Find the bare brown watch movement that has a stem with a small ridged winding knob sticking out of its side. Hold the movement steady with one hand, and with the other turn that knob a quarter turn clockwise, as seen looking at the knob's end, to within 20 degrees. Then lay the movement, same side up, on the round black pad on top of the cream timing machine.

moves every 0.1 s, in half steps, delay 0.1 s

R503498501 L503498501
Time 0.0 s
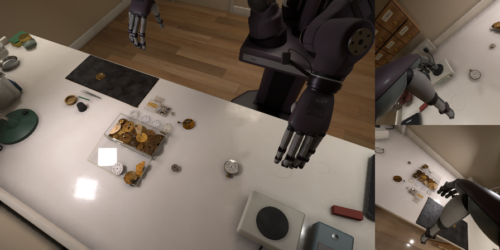C556 R458622432500600500455500411114t515476637i521609641m504609641r487610636l472611618e541540504 L554628324500600500545500589114t515524637i521391641m504391641r487390636l472389618e634547407

Lm500502500
Li498500500m500520499r500512501l500503502
Li496500500m500553482r501549491l498528508
Li495500500m502565459r502571464l501567494
Li496500500m503549444r504559438l505575460
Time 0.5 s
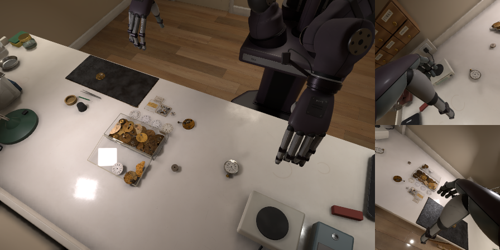C556 R458622432500600500455500411114t515476637i521609641m504609641r487610636l472611618e541540504 L554628324500600500545500589099t515525637i518391641m504431631r488425633l471408625e634547407

Lr502528451l507545439
Lr502505472l504511454
Lm500500495r500500491l502497480
Lm500500498r500500495l501499495
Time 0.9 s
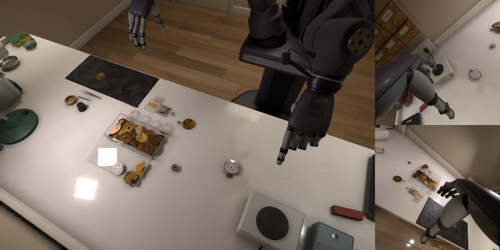C556 R458622432500600500455500411114t515476637i521609641m504609641r487610636l472611618e541540504 L554628324500600500545500589082t515525637i515391641m507465582r491468573l477469566e634547407

Lr500500498
Ri501500500r500488501l500497502 Ll500500499
Ri502500500m501500500r501451491l498472508
Ri502500500m502500500r502429464l501433494
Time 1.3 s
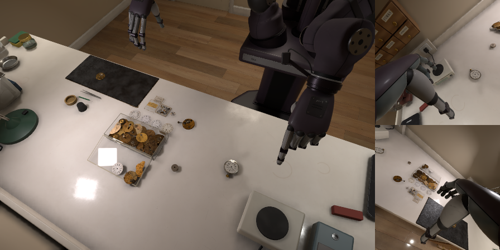C556 R458622432500600500455500411114t515476637i522609641m504609641r487602637l472609619e541540504 L554628324500600500545500589082t515525637i515391641m507465580r491468570l478468563e634547407

Rm502500500r504441438l505425460
Ri501500500r502472451l507455439
Rl504488456
Rr501499492l502502481
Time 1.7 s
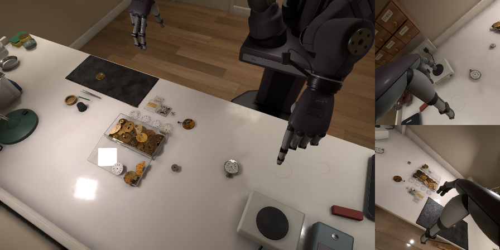C556 R458622432500600500455500411114t515475637i523609641m506609641r491532577l477529573e541540504 L554628324500600500545500589082t515525637i515391641m507465580r491468570l478468563e634547407

Rt500501500i500499500m500499500r500501494l501501494 Lt500499500i500501500
R501500497499502496500t500511502i500488500m500488500 L492502510501498502500t500489502i500512500
R496502491498504489500t500513502 L476510521502496506500t500487502i500512500
R489506481496506481500t500515502i500489500m500488500 L448520538504494509500t500485502i500512500
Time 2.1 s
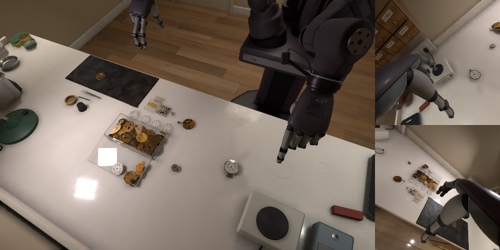C556 R458622432501600500454501411107t515480638i524602641m506602641r491532571l478531563e540540504 L553628325500600500545500589073t515520638i515398641m507465580r491468570l478468563e634547407

R482512471493508473500i500489500m500488500 L423528553504492512500i500512500
R479514463493510466500i500488500m500488500 L407536566506490515500i500512499
R476516461492512464500i500489500m500488500 L401540571504488517500i500512494
R476516461492512464500t500504498i500488500m500488500 L400538574505488518500t500496498i500512487
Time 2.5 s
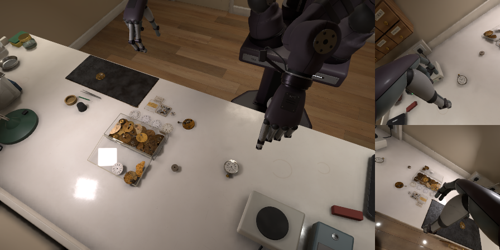C556 R455624426518598496450505413078t515494641i524587641m506587641r491533570l478531563e533543499 L539633334492600503540500592052t515506641i515414640m507465580r491468570l478468563e627547410

R478516462492512464500t500509499i500495500m500495500 L401538571505488518500t500492496i500505493
R480516460492512464500t500511500i500495500m500495500 L401538571507490517500t500489490i500503493
R480518460494512463500t500508500i500499500m500499500 L401538571507490517500t500490488i500500499
R478518462494512463500t500505500i500494499m500494499r500500498l500501499 L399538572505488518500t500492500i500508496m500500499r500500499l500500499
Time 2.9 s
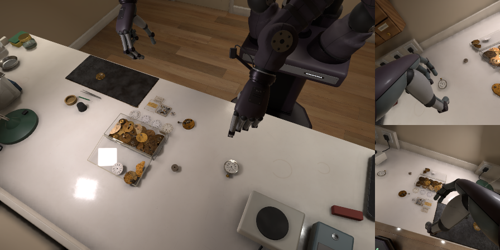C556 R452627419538592489446513417061t515503640i524579641m506578641r491533570l478531563e521548491 L521640347482598506534500594038t516496633i515423629m507465580r491468570l478468563e615550416

R478518462491512462500t500502500i500498500m500499500r500499500l500501500 L402538573505488518500t500502503i500501499m499500500r500500499l499500500
R478518462491512462500i500499500m500499500 L402540573505488518500t500500496i500499499m499500500r500500501l500500501
R478520462491512462500t500510499i500496499m500496499r500500499l500500499 L404542571507488517500t500496495i501501500m500500499r500500499l500500499e426542544
R480520460492512464500t500501500i500501500m500501500r500501500l500499500 L407554566506490515500t500490496i501508499m501500496r500500496l500499497e423550546
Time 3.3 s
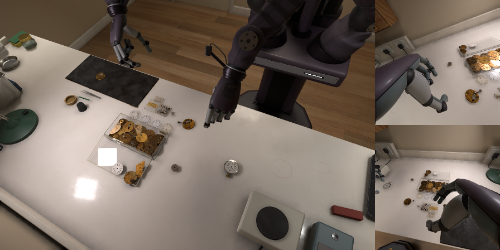C556 R448630412557580482444522420054t515506640i524576641m506576640r491532570l478532562e510556484 L503647360471595508527500596034t516493630i515424627m506465580r491468570l478468563e602555424

R481520462492512464500 L417570560505490514500t499500497i499499500m501500500r500500501l501500500e419560548
R482518464493512466500r500500501 L435584547504492512500i499495500m500500502r500500502l500500501e422564552
R484516467493510468500 L458588534e429566549
R489512474495508475500 L480578516e445558540
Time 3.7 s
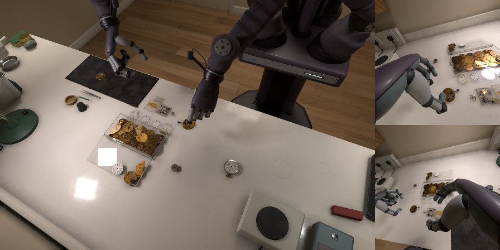C556 R445633405571565474444530423054t515507640i524577641m506577640r491532570l478531562e500566478 L489660370464593510521498598031t515491626i515424627m507465579r491468570l478468562e589564433

R494508480496506481500 L493564507499500503500t500501500e458548531
R496504488496504488500 L499540503499500503500e474532518
L504520502e485518510
Le495508503
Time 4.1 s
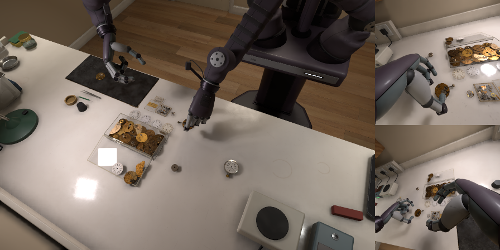C556 R443634401577556470446534423054t515507640i524577641m506577640r491532570l478531562e495573475 L487671371462592510521498598033t515492626i515423627m506465580r491468570l478468562e581573439

hold
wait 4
R506496501 L504496502
hold
hold
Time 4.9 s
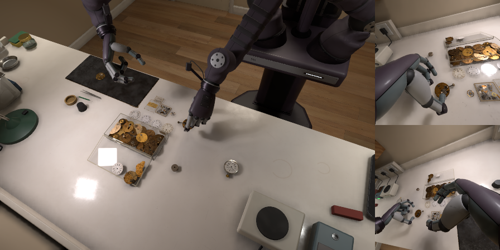C556 R443634401577555470445534423054t515507640i524577641m506577640r491532570l478531562e495574475 L487671371462592510521498598033t515492626i515423627m506465580r491468570l478468562e581573439

R504496502
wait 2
L502508503
L501516504
L499526506
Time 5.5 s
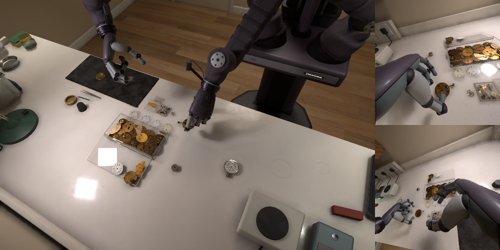C556 R444634401577555470445534423054t515507640i524577641m506577640r491532570l478531562e495574475 L487671372462592510521498598033t515492626i515423627m506465580r491468570l478468562e581573440

L499530506
L501528504
L502524503
L503518501
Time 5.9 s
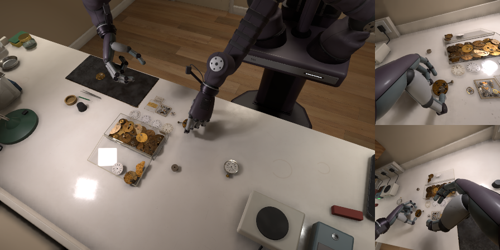C556 R444634401577556470445534423054t515507640i524577641m506577640r491532570l478531562e495574475 L486676372462592510521498598033t515492626i515423627m506465580r491468570l478468562e578577442

L503516501
L503512501
L501508502
L503508501
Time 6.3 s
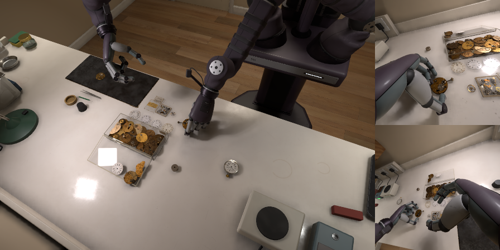C556 R444634401577556470445534423054t515507640i524577641m506577640r491532570l478531562e495574475 L486679372462592510521498598033t515492626i515423627m506465580r491468570l478468562e576580443

hold
L503506501i500500501
L503506501500498500500t500500501
hold
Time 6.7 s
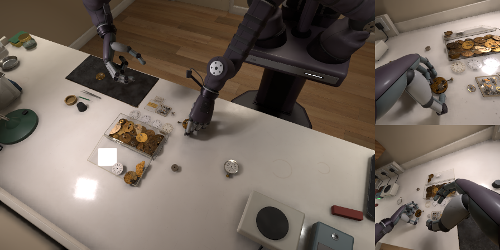C556 R444634401577556470445534423054t515507640i524577641m506577640r491532570l478531562e495574475 L486680372462592510521499598033t515493626i515424626m506465580r491468570l478468562e576581444

hold
Lt500497497i500505496
Lt500495496
hold
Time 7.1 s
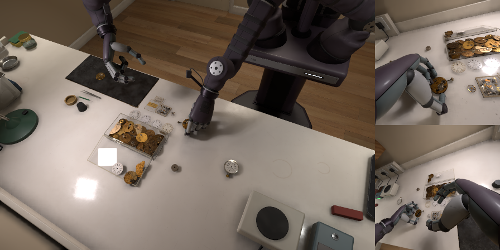C556 R444634401577556470445534423054t515507640i524577641m506577640r491532570l478531562e495574475 L486680372462592509520498598031t516491624i515427625m506465580r491468570l478468562e576581444

Lt499495498i500503499
Lt500494500i500505500
L504500502t500498500i500502500
L504502502t500496499i501504498m500500499r500500499
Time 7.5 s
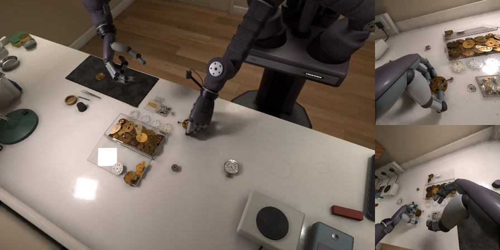C556 R444634401577555470445534423054t515507640i524577641m506577640r491532570l478531562e495574475 L486681372462592509520499598024t515486622i515430623m506465580r491468570l478468562e575581444

L504506502t500496499m500500497r500500497l500500498
Lm500500496
L503504501i500505499r500499497l500500497
hold
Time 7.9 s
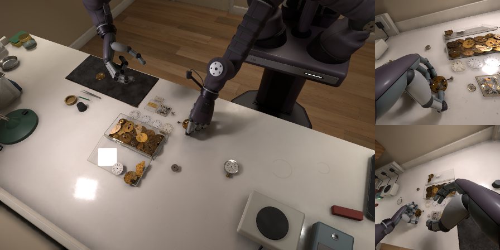C556 R444634401577556470445534423054t515507640i524577641m506577640r491532570l478531562e495574475 L486681372462592509520499598024t516486622i515429622m506465576r491468567l478468560e575582445

L503506501m500500498r500499498l500499498
hold
L503506501
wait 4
R508498497t500513500i500488500m500488500 L503500501
R514500495501502497500 L503496501
R528500488499502496500i500488500m500488500 L503482501
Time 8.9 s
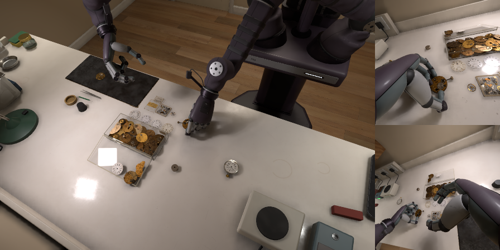C556 R444634401577556470445534423050t515509640i524574641m506574641r491532570l478531562e495574475 L486681372462592509520499598024t516486622i515429622m507465574r491467565l478467558e575582445

R544502479499502491500 L504464499
R572502463498504487500 L514438495499502503500
R595506447497506482500t500502500 L528422491499504503500t499495499i501507498m500499499r500500499
R609508439496506481500t500502499i500498499m500498499 L544416482501508504500
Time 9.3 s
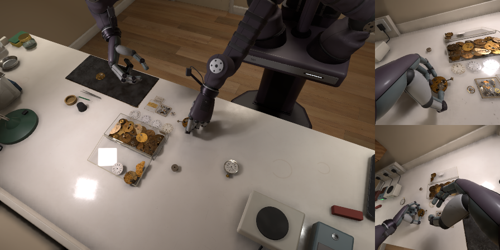C556 R450635397580551468446536424027t515520640i524562641m506562641r491532570l478531562e497571475 L487676372462592509520499598024t516486622i515429623m507465574r491467565l478467558e577578443

R613508439496506481500t499500500i500499500m501500500 L558422475502510506500t500493499i502508497m500500498r500500498l500500499
R613508439496506481500t499500500i500501500 L572438467503512508500
R615510438495508479500i500501500m500501500 L580448464503514508500t500492498i501510496m500500498l500499498
R615510438495508479500t500501500 L586456463503514508500
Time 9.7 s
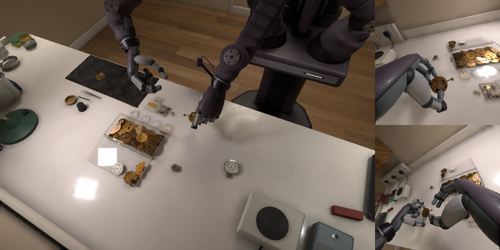C556 R469636385584541464448541425026t515521640i524561641m507562640r491532570l478531562e502565475 L495663368459591512526499597024t515486622i516429623m507465572r491467563l478467557e586566441

R615510438495508479500 L586458460503514508500t500490498i501511496r500499499e549454473
R615510438498506480500 L588458461504514509500e552456469
R613510439498506480500 L588458461504514509500t500489497i502512495m500499498r500499498l500500499e559456462
R614512440496506481500 L586458463502514511500e569456452
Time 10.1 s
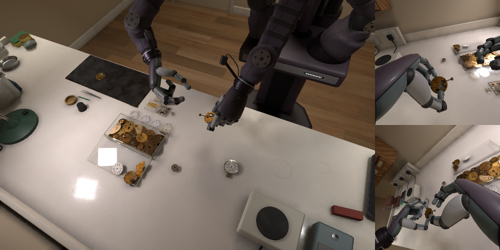C556 R488637374587529459450545426025t515522640i524562640m506562640r491532570l478531562e505562474 L509655361456588517534499594024t515486622i515429623m507464571r491466562l478466556e595558437

R613512442496506483500 L585460461501514509500t500488497i502514495l500500499e575460446
R605512447498504489500 L578462465503512508500e575464446
R591512456498502494500 L569466469502512506500t500487496i503515494m500500499r500499499l500499499e569472452
R570510468 L553474478502508506500e554480463
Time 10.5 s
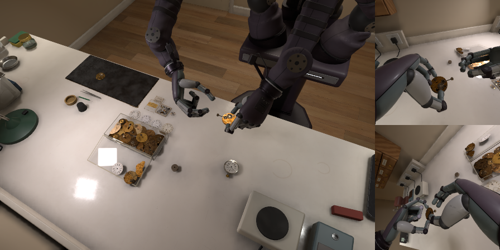C556 R507639363588519456453549427025t515522640i524562640m506562640r491532570l478531562e506562470 L523648354453586522541500591024t515485622i515429623m507463569r491465561l478466555e606551429

R550508478 L536482485501506504500t500486496i503516493m500500498r500499498l499499498e540488473
R528502488 L522490492e520494484
Lt501485496i503518493m500499498e508498490
hold
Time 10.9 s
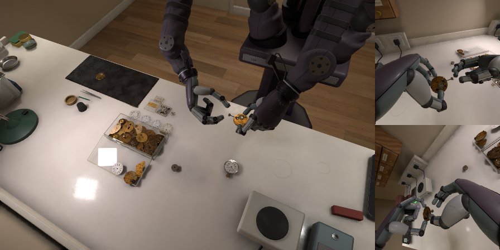C556 R517641358588518456453549427025t515522640i524562640m506562640r491532570l478531562e506563468 L530645351452584524545500589024t515485623i515429623m507463568r491464559l477465553e614548424

hold
Li502518492m500500499r500499499l500499499
R503498501501500497500t500504500i500496500m500496500
R507504500498500494500t501506499i500498500m500498500r500500499
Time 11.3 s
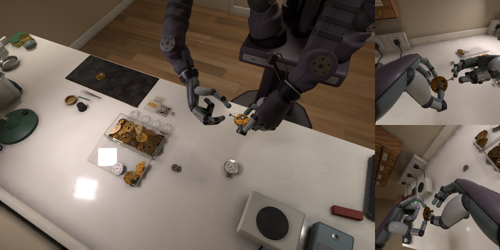C556 R517641357588518456453549427025t515522640i524562640m506562640r491532570l478531562e506563468 L530645351452584524545500589024t515485623i516429623m507462566r491464559l477465552e615547423

R513508498495500489500t500503500i500497500m500497500r501500500
R518510495494500487500t500506499i499497499m500498499r500500499l500501499
R518506495495502489500t500499500i500501500m500501500r500500501l500501500
R518502495t500505499i500498499m500498499r500500499l500500499
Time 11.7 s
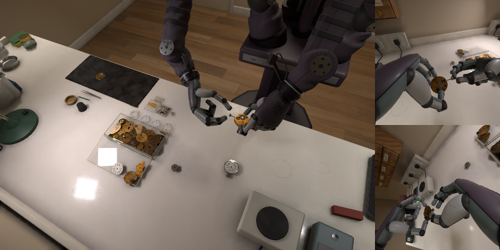C556 R519642357589512455456550426017t515527639i524558640m506559640r491532570l478531562e504565467 L530645351452584524545500589024t516485623i515429623m507462566r491463558l477464552e615548423

R515502497498500497500t500497501i501501501m500500501r500500501l500500501
R511500498i500500501
hold
hold
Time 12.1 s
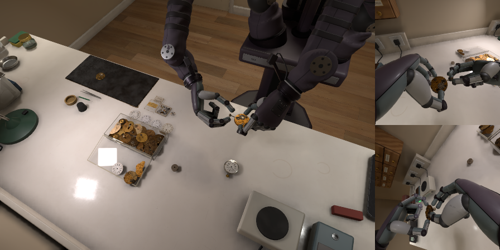C556 R521642356589508455457550425017t515527640i524559641m506559640r491532570l478532562e503567466 L530645351452584524545500589024t516485623i515429623m507462566r491463558l477464552e615548423

Lt499484495
hold
R501498502t500506500i500495500m500495500
hold
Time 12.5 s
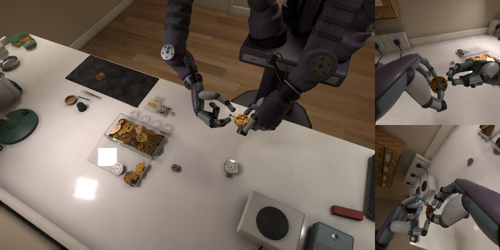C556 R521642356589508455457550425018t515526640i524559641m506559641r491532570l478532563e503567466 L530645351452584524545500589024t515485623i515429623m507462566r491463558l477464552e615548423

Rt500506500i500494500m500495500
Rt500505500i500494500m500495500
Rt500505500i500494500m500495500
Rt500502500i500494500m500495500
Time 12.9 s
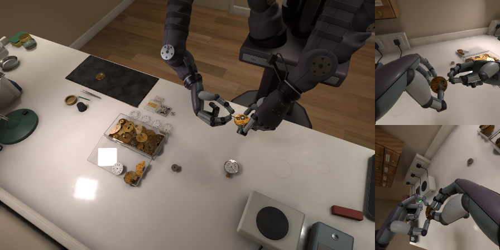C556 R521642356589508455457550425003t515533640i524551641m506552641r491532570l478532563e503567466 L530645351452584524545500589024t515485623i515429623m507462566r491463558l477464552e615548423

Rt500503499i500499499m500499499r500500499
Rt500507497i499498498m500497497r500500497l500500497
Rt500508497i499499498r500500496
Rt500508498i499497499m500496498r500500496l500500497
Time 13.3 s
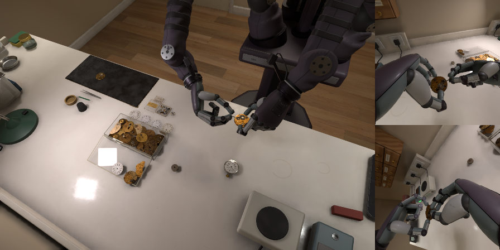C556 R521642356589508455457550425001t515534640i524549640m506551640r491532568l478532561e503567466 L530645351452584524545500589024t515485623i514429623m507462566r491463558l477464552e615547423

Rr500501496l500500497 L504498502
Rr500501496
Rr500501497l500501497
Rr500501497l500501497
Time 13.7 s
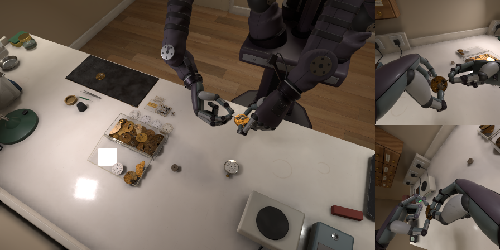C556 R521642356589508455457550425000t515534640i524548640m506551640r491533563l478532557e503567466 L530645351452584524545500589024t515485623i514429623m507462566r491463558l477464552e615547424

hold
R503498501508502497500r500501498l499501498
R503498501519502492500
R503496501531504486500
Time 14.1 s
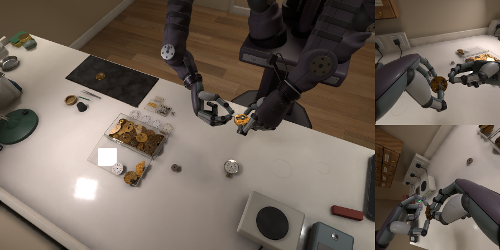C556 R521642356589508455458552426000t515534640i524548640m506551640r491535560l478534554e503567466 L530645351452584524545500589024t515485623i514429623m507462566r491463558l477464552e615547424

R503496501541504482500
R502498499546504478500
R502498499547504477500
R503498501548504479500
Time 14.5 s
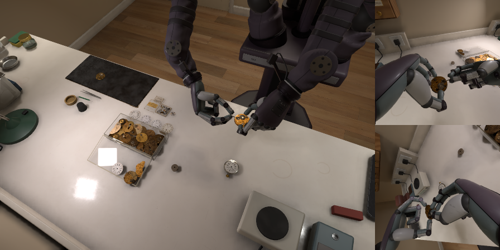C556 R521642356589508455464573442000t515534640i524548640m506551640r491535560l477534554e508563463 L531645351452584524545500589024t515485623i514429623m507462566r491463558l477464552e615547424

R503496501548504479500
R503496501550504478500
R503498501549504476500
R502498499549504476500
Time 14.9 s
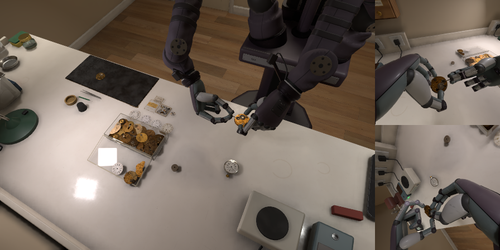C556 R521642356589508455475591467000t515535640i524548640m506551641r491535560l477534554e513561458 L530645351452584524545500589024t515485623i514429623m507462566r491463558l477464552e615547424

R503500501549504476500
R503498501548504479500
R503498501548504479500
R503498501547504477500
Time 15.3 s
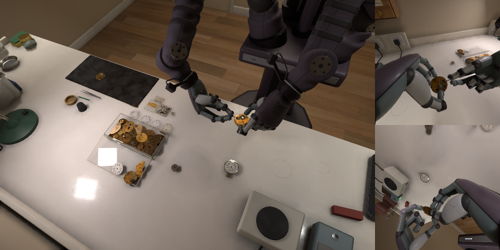C556 R521642355589509455488599496000t515535640i524548641m506551641r491535560l477534554e515563452 L531645351452584524545500589024t515485623i515429623m507462566r491463558l477464552e615547424

R503498501549504476500
R502498499549504476500
R503498501547504477500
R503500501547504477500
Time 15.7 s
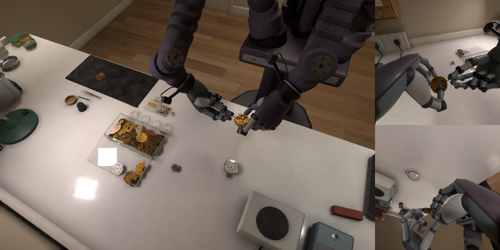C556 R521642355589509455503597525000t515535640i524548641m506551641r491535560l477534554e515567445 L531645351452584524545500589024t515485623i514429623m507462566r491463558l477464552e615547424

R501500502546504475500
R501498502540504480500
R501498502530502484500
R503498501518502490500
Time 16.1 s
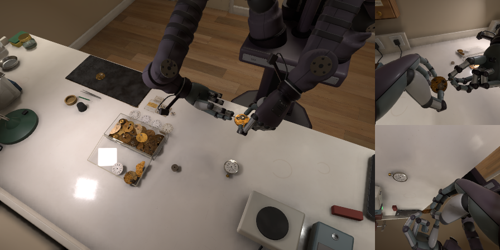C556 R521642355589509455517586549000t515535640i524548641m506551641r491535560l477534554e514574439 L530645351452584524545500589024t515485623i515429623m507462566r491463558l477464552e615547424

Rt501505499i500499500
R503498501502500499500r500500501l500500501
hold
hold
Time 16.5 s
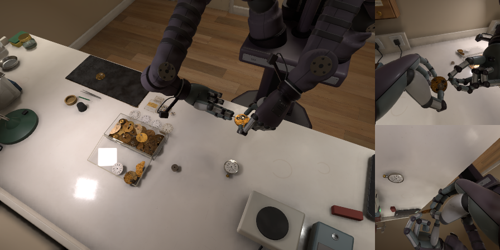C556 R521642355589508455520582554000t516535640i524549641m506551641r491535561l477534554e514576437 L531645351452584524545500589024t515485623i515429623m507462566r491463558l477464552e615547424

Rt500504499m500497499
Rt500501500i500499500m500499500
Rt500499500i500501500m500501500
Rt500497500i500504500m500503500
Rt500495500i500506500m500505500
Rt500487499i501515499m500514499r500499504l500499503
Ri500511499m500511499r500498506l501498505
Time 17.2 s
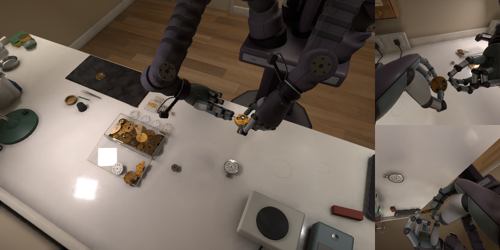C556 R521642355589508455519582553007t515532640i524552641m507554641r491535561l477534555e514576437 L531645351452584524545500589024t515485623i515429623m507462566r491463558l477464552e615547424

Rt500493500i499507500m500505500r500498506l501499505
Ri499501500r500499505l500499504
Rm500498500 Li503518493
Ri500499500l500499502
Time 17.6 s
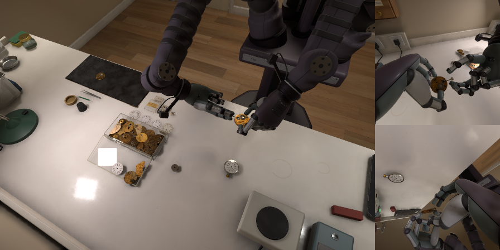C556 R521642355589508455519582553028t515521640i524563641m507564641r491532568l478532561e514576437 L531645351452584524545500589024t515485623i515429623m507462566r491463558l477464552e615547424

Rl500500501
R499498503
R491496508
R474494515r500500501 L502498499
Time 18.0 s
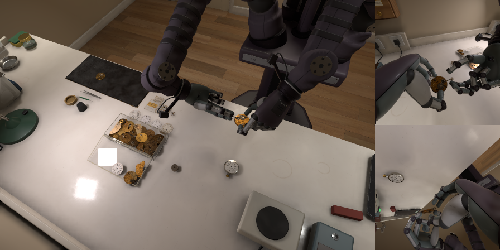C556 R521642355589508455519582553027t515521640i524563641m507563640r491532570l478532562e514576437 L531645351452584524545500589024t515484623i514429624m507462566r491463558l477464552e615547424

R441492531 L505498489
R411490544 L507500475
R400490552 L514504454499496498500
R409490548 L518506434499494498500e493520459
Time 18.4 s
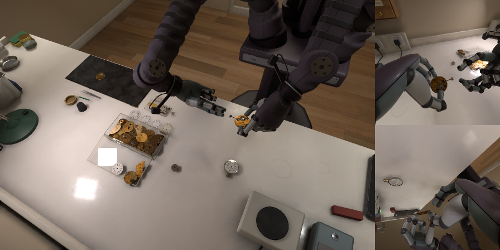C556 R512641359589509455519582553027t515521640i524562641m507563640r491532570l478532562e511578439 L531645349452584524545500589024t515484623i514429624m507462566r491463558l477464552e615548422

R430492536 L524508411499492496500e490526446
R451492527 L526508397499492496500e488534437
R473494517 L529510387498490497500
L530510385498490497500
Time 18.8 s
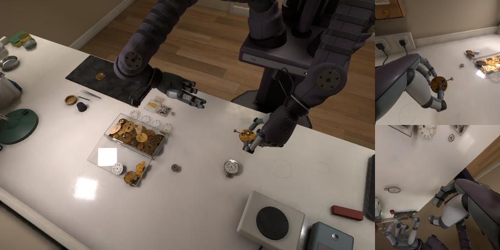C556 R498640367589509455519582554027t515521640i524562641m507563640r491532570l478532562e506582441 L533647335453585522542499591024t515484623i514429624m507462566r491463558l477464552e614552414

L530510385498490497500
L530510385498490497500
R503498501 L530512385498490497500
L528512386498490497500
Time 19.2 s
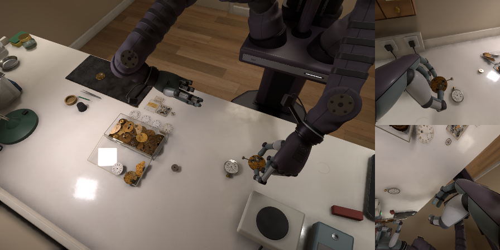C556 R496640368589509455519582553027t515521640i524562641m507563640r491532570l478532562e505583441 L538649314454587519536499593024t515484623i514429624m507462566r491463558l477464552e611559403

L528518386498490497500
L525526393498492497500
L524538408497494499500
L519546429497496499500
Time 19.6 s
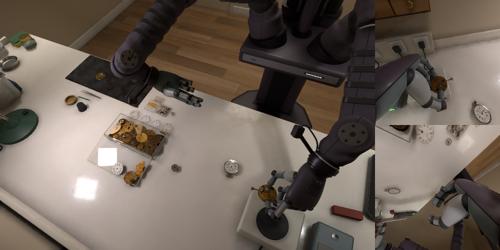C556 R496640367589509455519582553027t515521640i524562641m507563640r491532570l478532562e505583441 L542652294455588516531499595024t515484623i514429624m507462566r491463558l477464552e608571392

L513548452
L508540470498498501500
L505528482
L505516489
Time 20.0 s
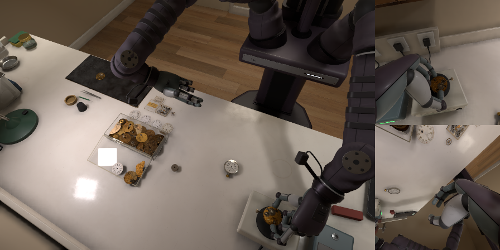C556 R496640367589509455519582553027t515521640i524562641m507563640r491532570l478532562e505583441 L544661284456588514530500595024t515484623i514429624m507462566r491463558l477464552e607581384

hold
L503502501
hold
hold
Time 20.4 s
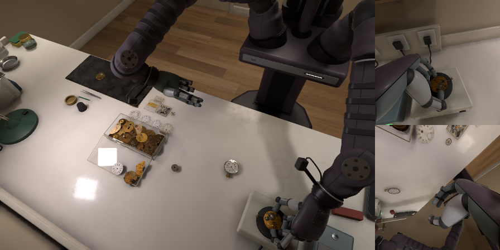C556 R496640367589509455519582553027t515521640i524562641m507563640r491532570l478532562e505583441 L544663282455588514529500596024t515484623i514429624m507462566r491463558l477464552e607583382

hold
L501500502
L501502502
L501504502
L503506501
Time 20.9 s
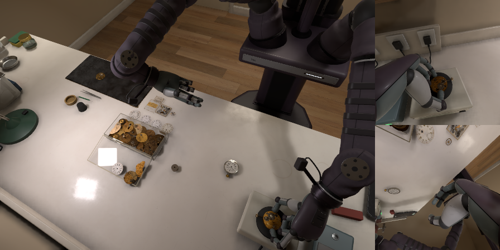C556 R496640367589508455519582553027t515521640i524562641m507563640r491532570l478532562e505583441 L544664282455588514529500596024t515484623i514429624m507462566r491463558l477464552e607583382

L504506502
L504508502
L501498502
hold
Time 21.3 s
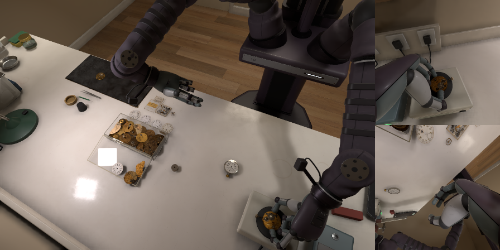C556 R496640368589508455519582553027t515521640i524562641m507563640r491532570l478532562e505583441 L544664282455588514529500596024t515484622i514428624m507462566r491463558l477464552e607584382

L501496502
hold
hold
hold
Lt499491498i502512496
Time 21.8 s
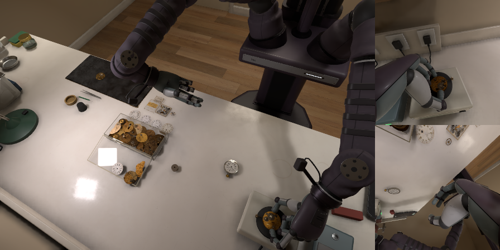C556 R496640367589508455519582553027t515521640i524562641m507563640r491532570l478532562e505583441 L544664282455588514529500596024t515484622i514428624m507462566r491463558l477464552e607584382

L504496502t500498500i500502500
L504494502t498502500i500498500
L503492501t500503501i500495501
L503492501t501508506i500492506m500501502r500501502l500501502
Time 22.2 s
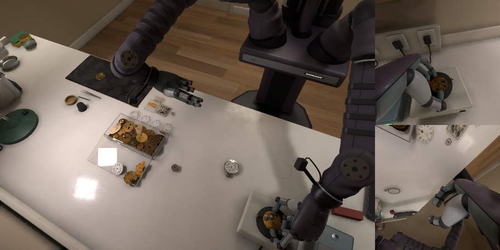C556 R496640367589508455519582553027t515521640i524562641m507563640r491532570l478532562e505583441 L544663282455588514529500596025t514485622i514428624m507462566r491463558l477464552e607583382

L501492502t501507505i500495505m500501507r500502506l501503506
L502484503t501505504m500503509r500502506l501504507
L503470505i501501500m500502509r500501507l501503507
L508448512t500501500m500501507r500502506l500501505
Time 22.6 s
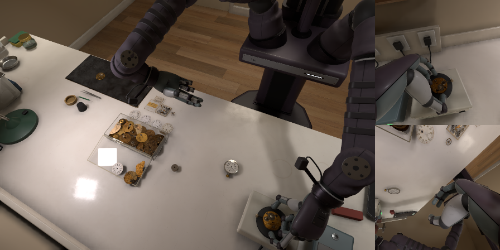C556 R496640367589508455519582553027t515521640i524562641m507563640r491532570l478532562e505583441 L544662282455588514529500596035t515493628i514421629m507465574r491465564l478468558e607583382

L514430524r500502505
L521420541r500502503
L528424554m500500501
L526442552
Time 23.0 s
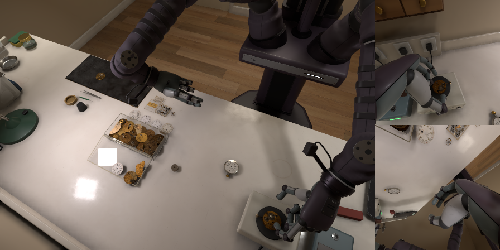C556 R496640367589508455519582553027t515521640i524562641m507563640r491532570l478532562e505583441 L546650286455588513529500596035t515494628i515422629m507465579r491468570l478468562e609575387

L522462543
L515482526
hold
L503496505
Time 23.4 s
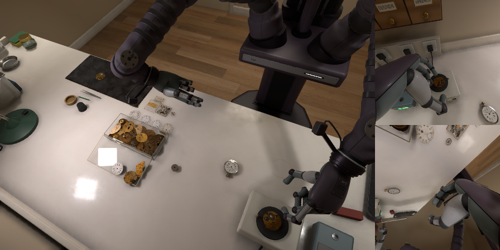C556 R496640368589508455519582553027t515521640i524562641m507563640r491532570l478532562e505583441 L550644293455588513529500596035t515494628i515422629m507465579r491468570l478468562e612565394

hold
hold
hold
hold
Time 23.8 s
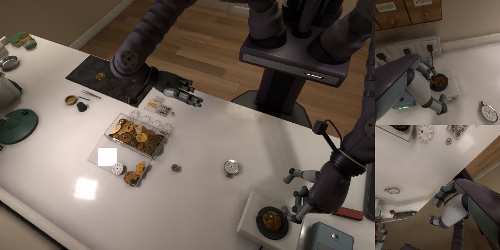C556 R496640367589508455519582553027t515521640i524562641m507563640r491532570l478532562e505583441 L550644293455588514529500596035t515494628i515422629m507465579r491468570l478468562e612565394

hold
hold
hold
hold
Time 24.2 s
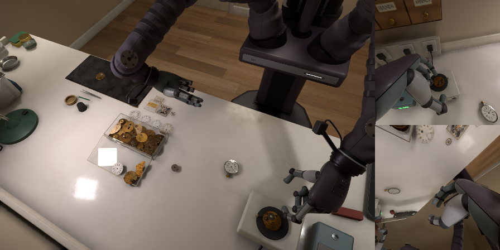C556 R496640367589508455519582553027t515521640i524562641m507563640r491532570l478532562e505583441 L550644293455588514529500596035t515494628i515422629m507465579r491468570l478468562e612565394

hold
hold
hold
hold
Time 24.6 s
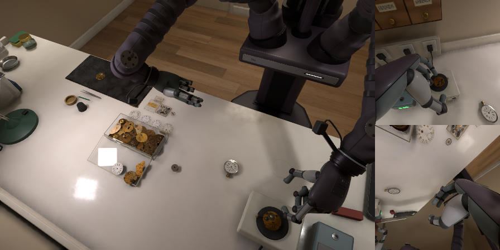C556 R496640367589508455519582553027t515521640i524562641m507563640r491532570l478532562e505583441 L550644293455588514529500596035t515494628i515422629m507465579r491468570l478468562e612565394

done
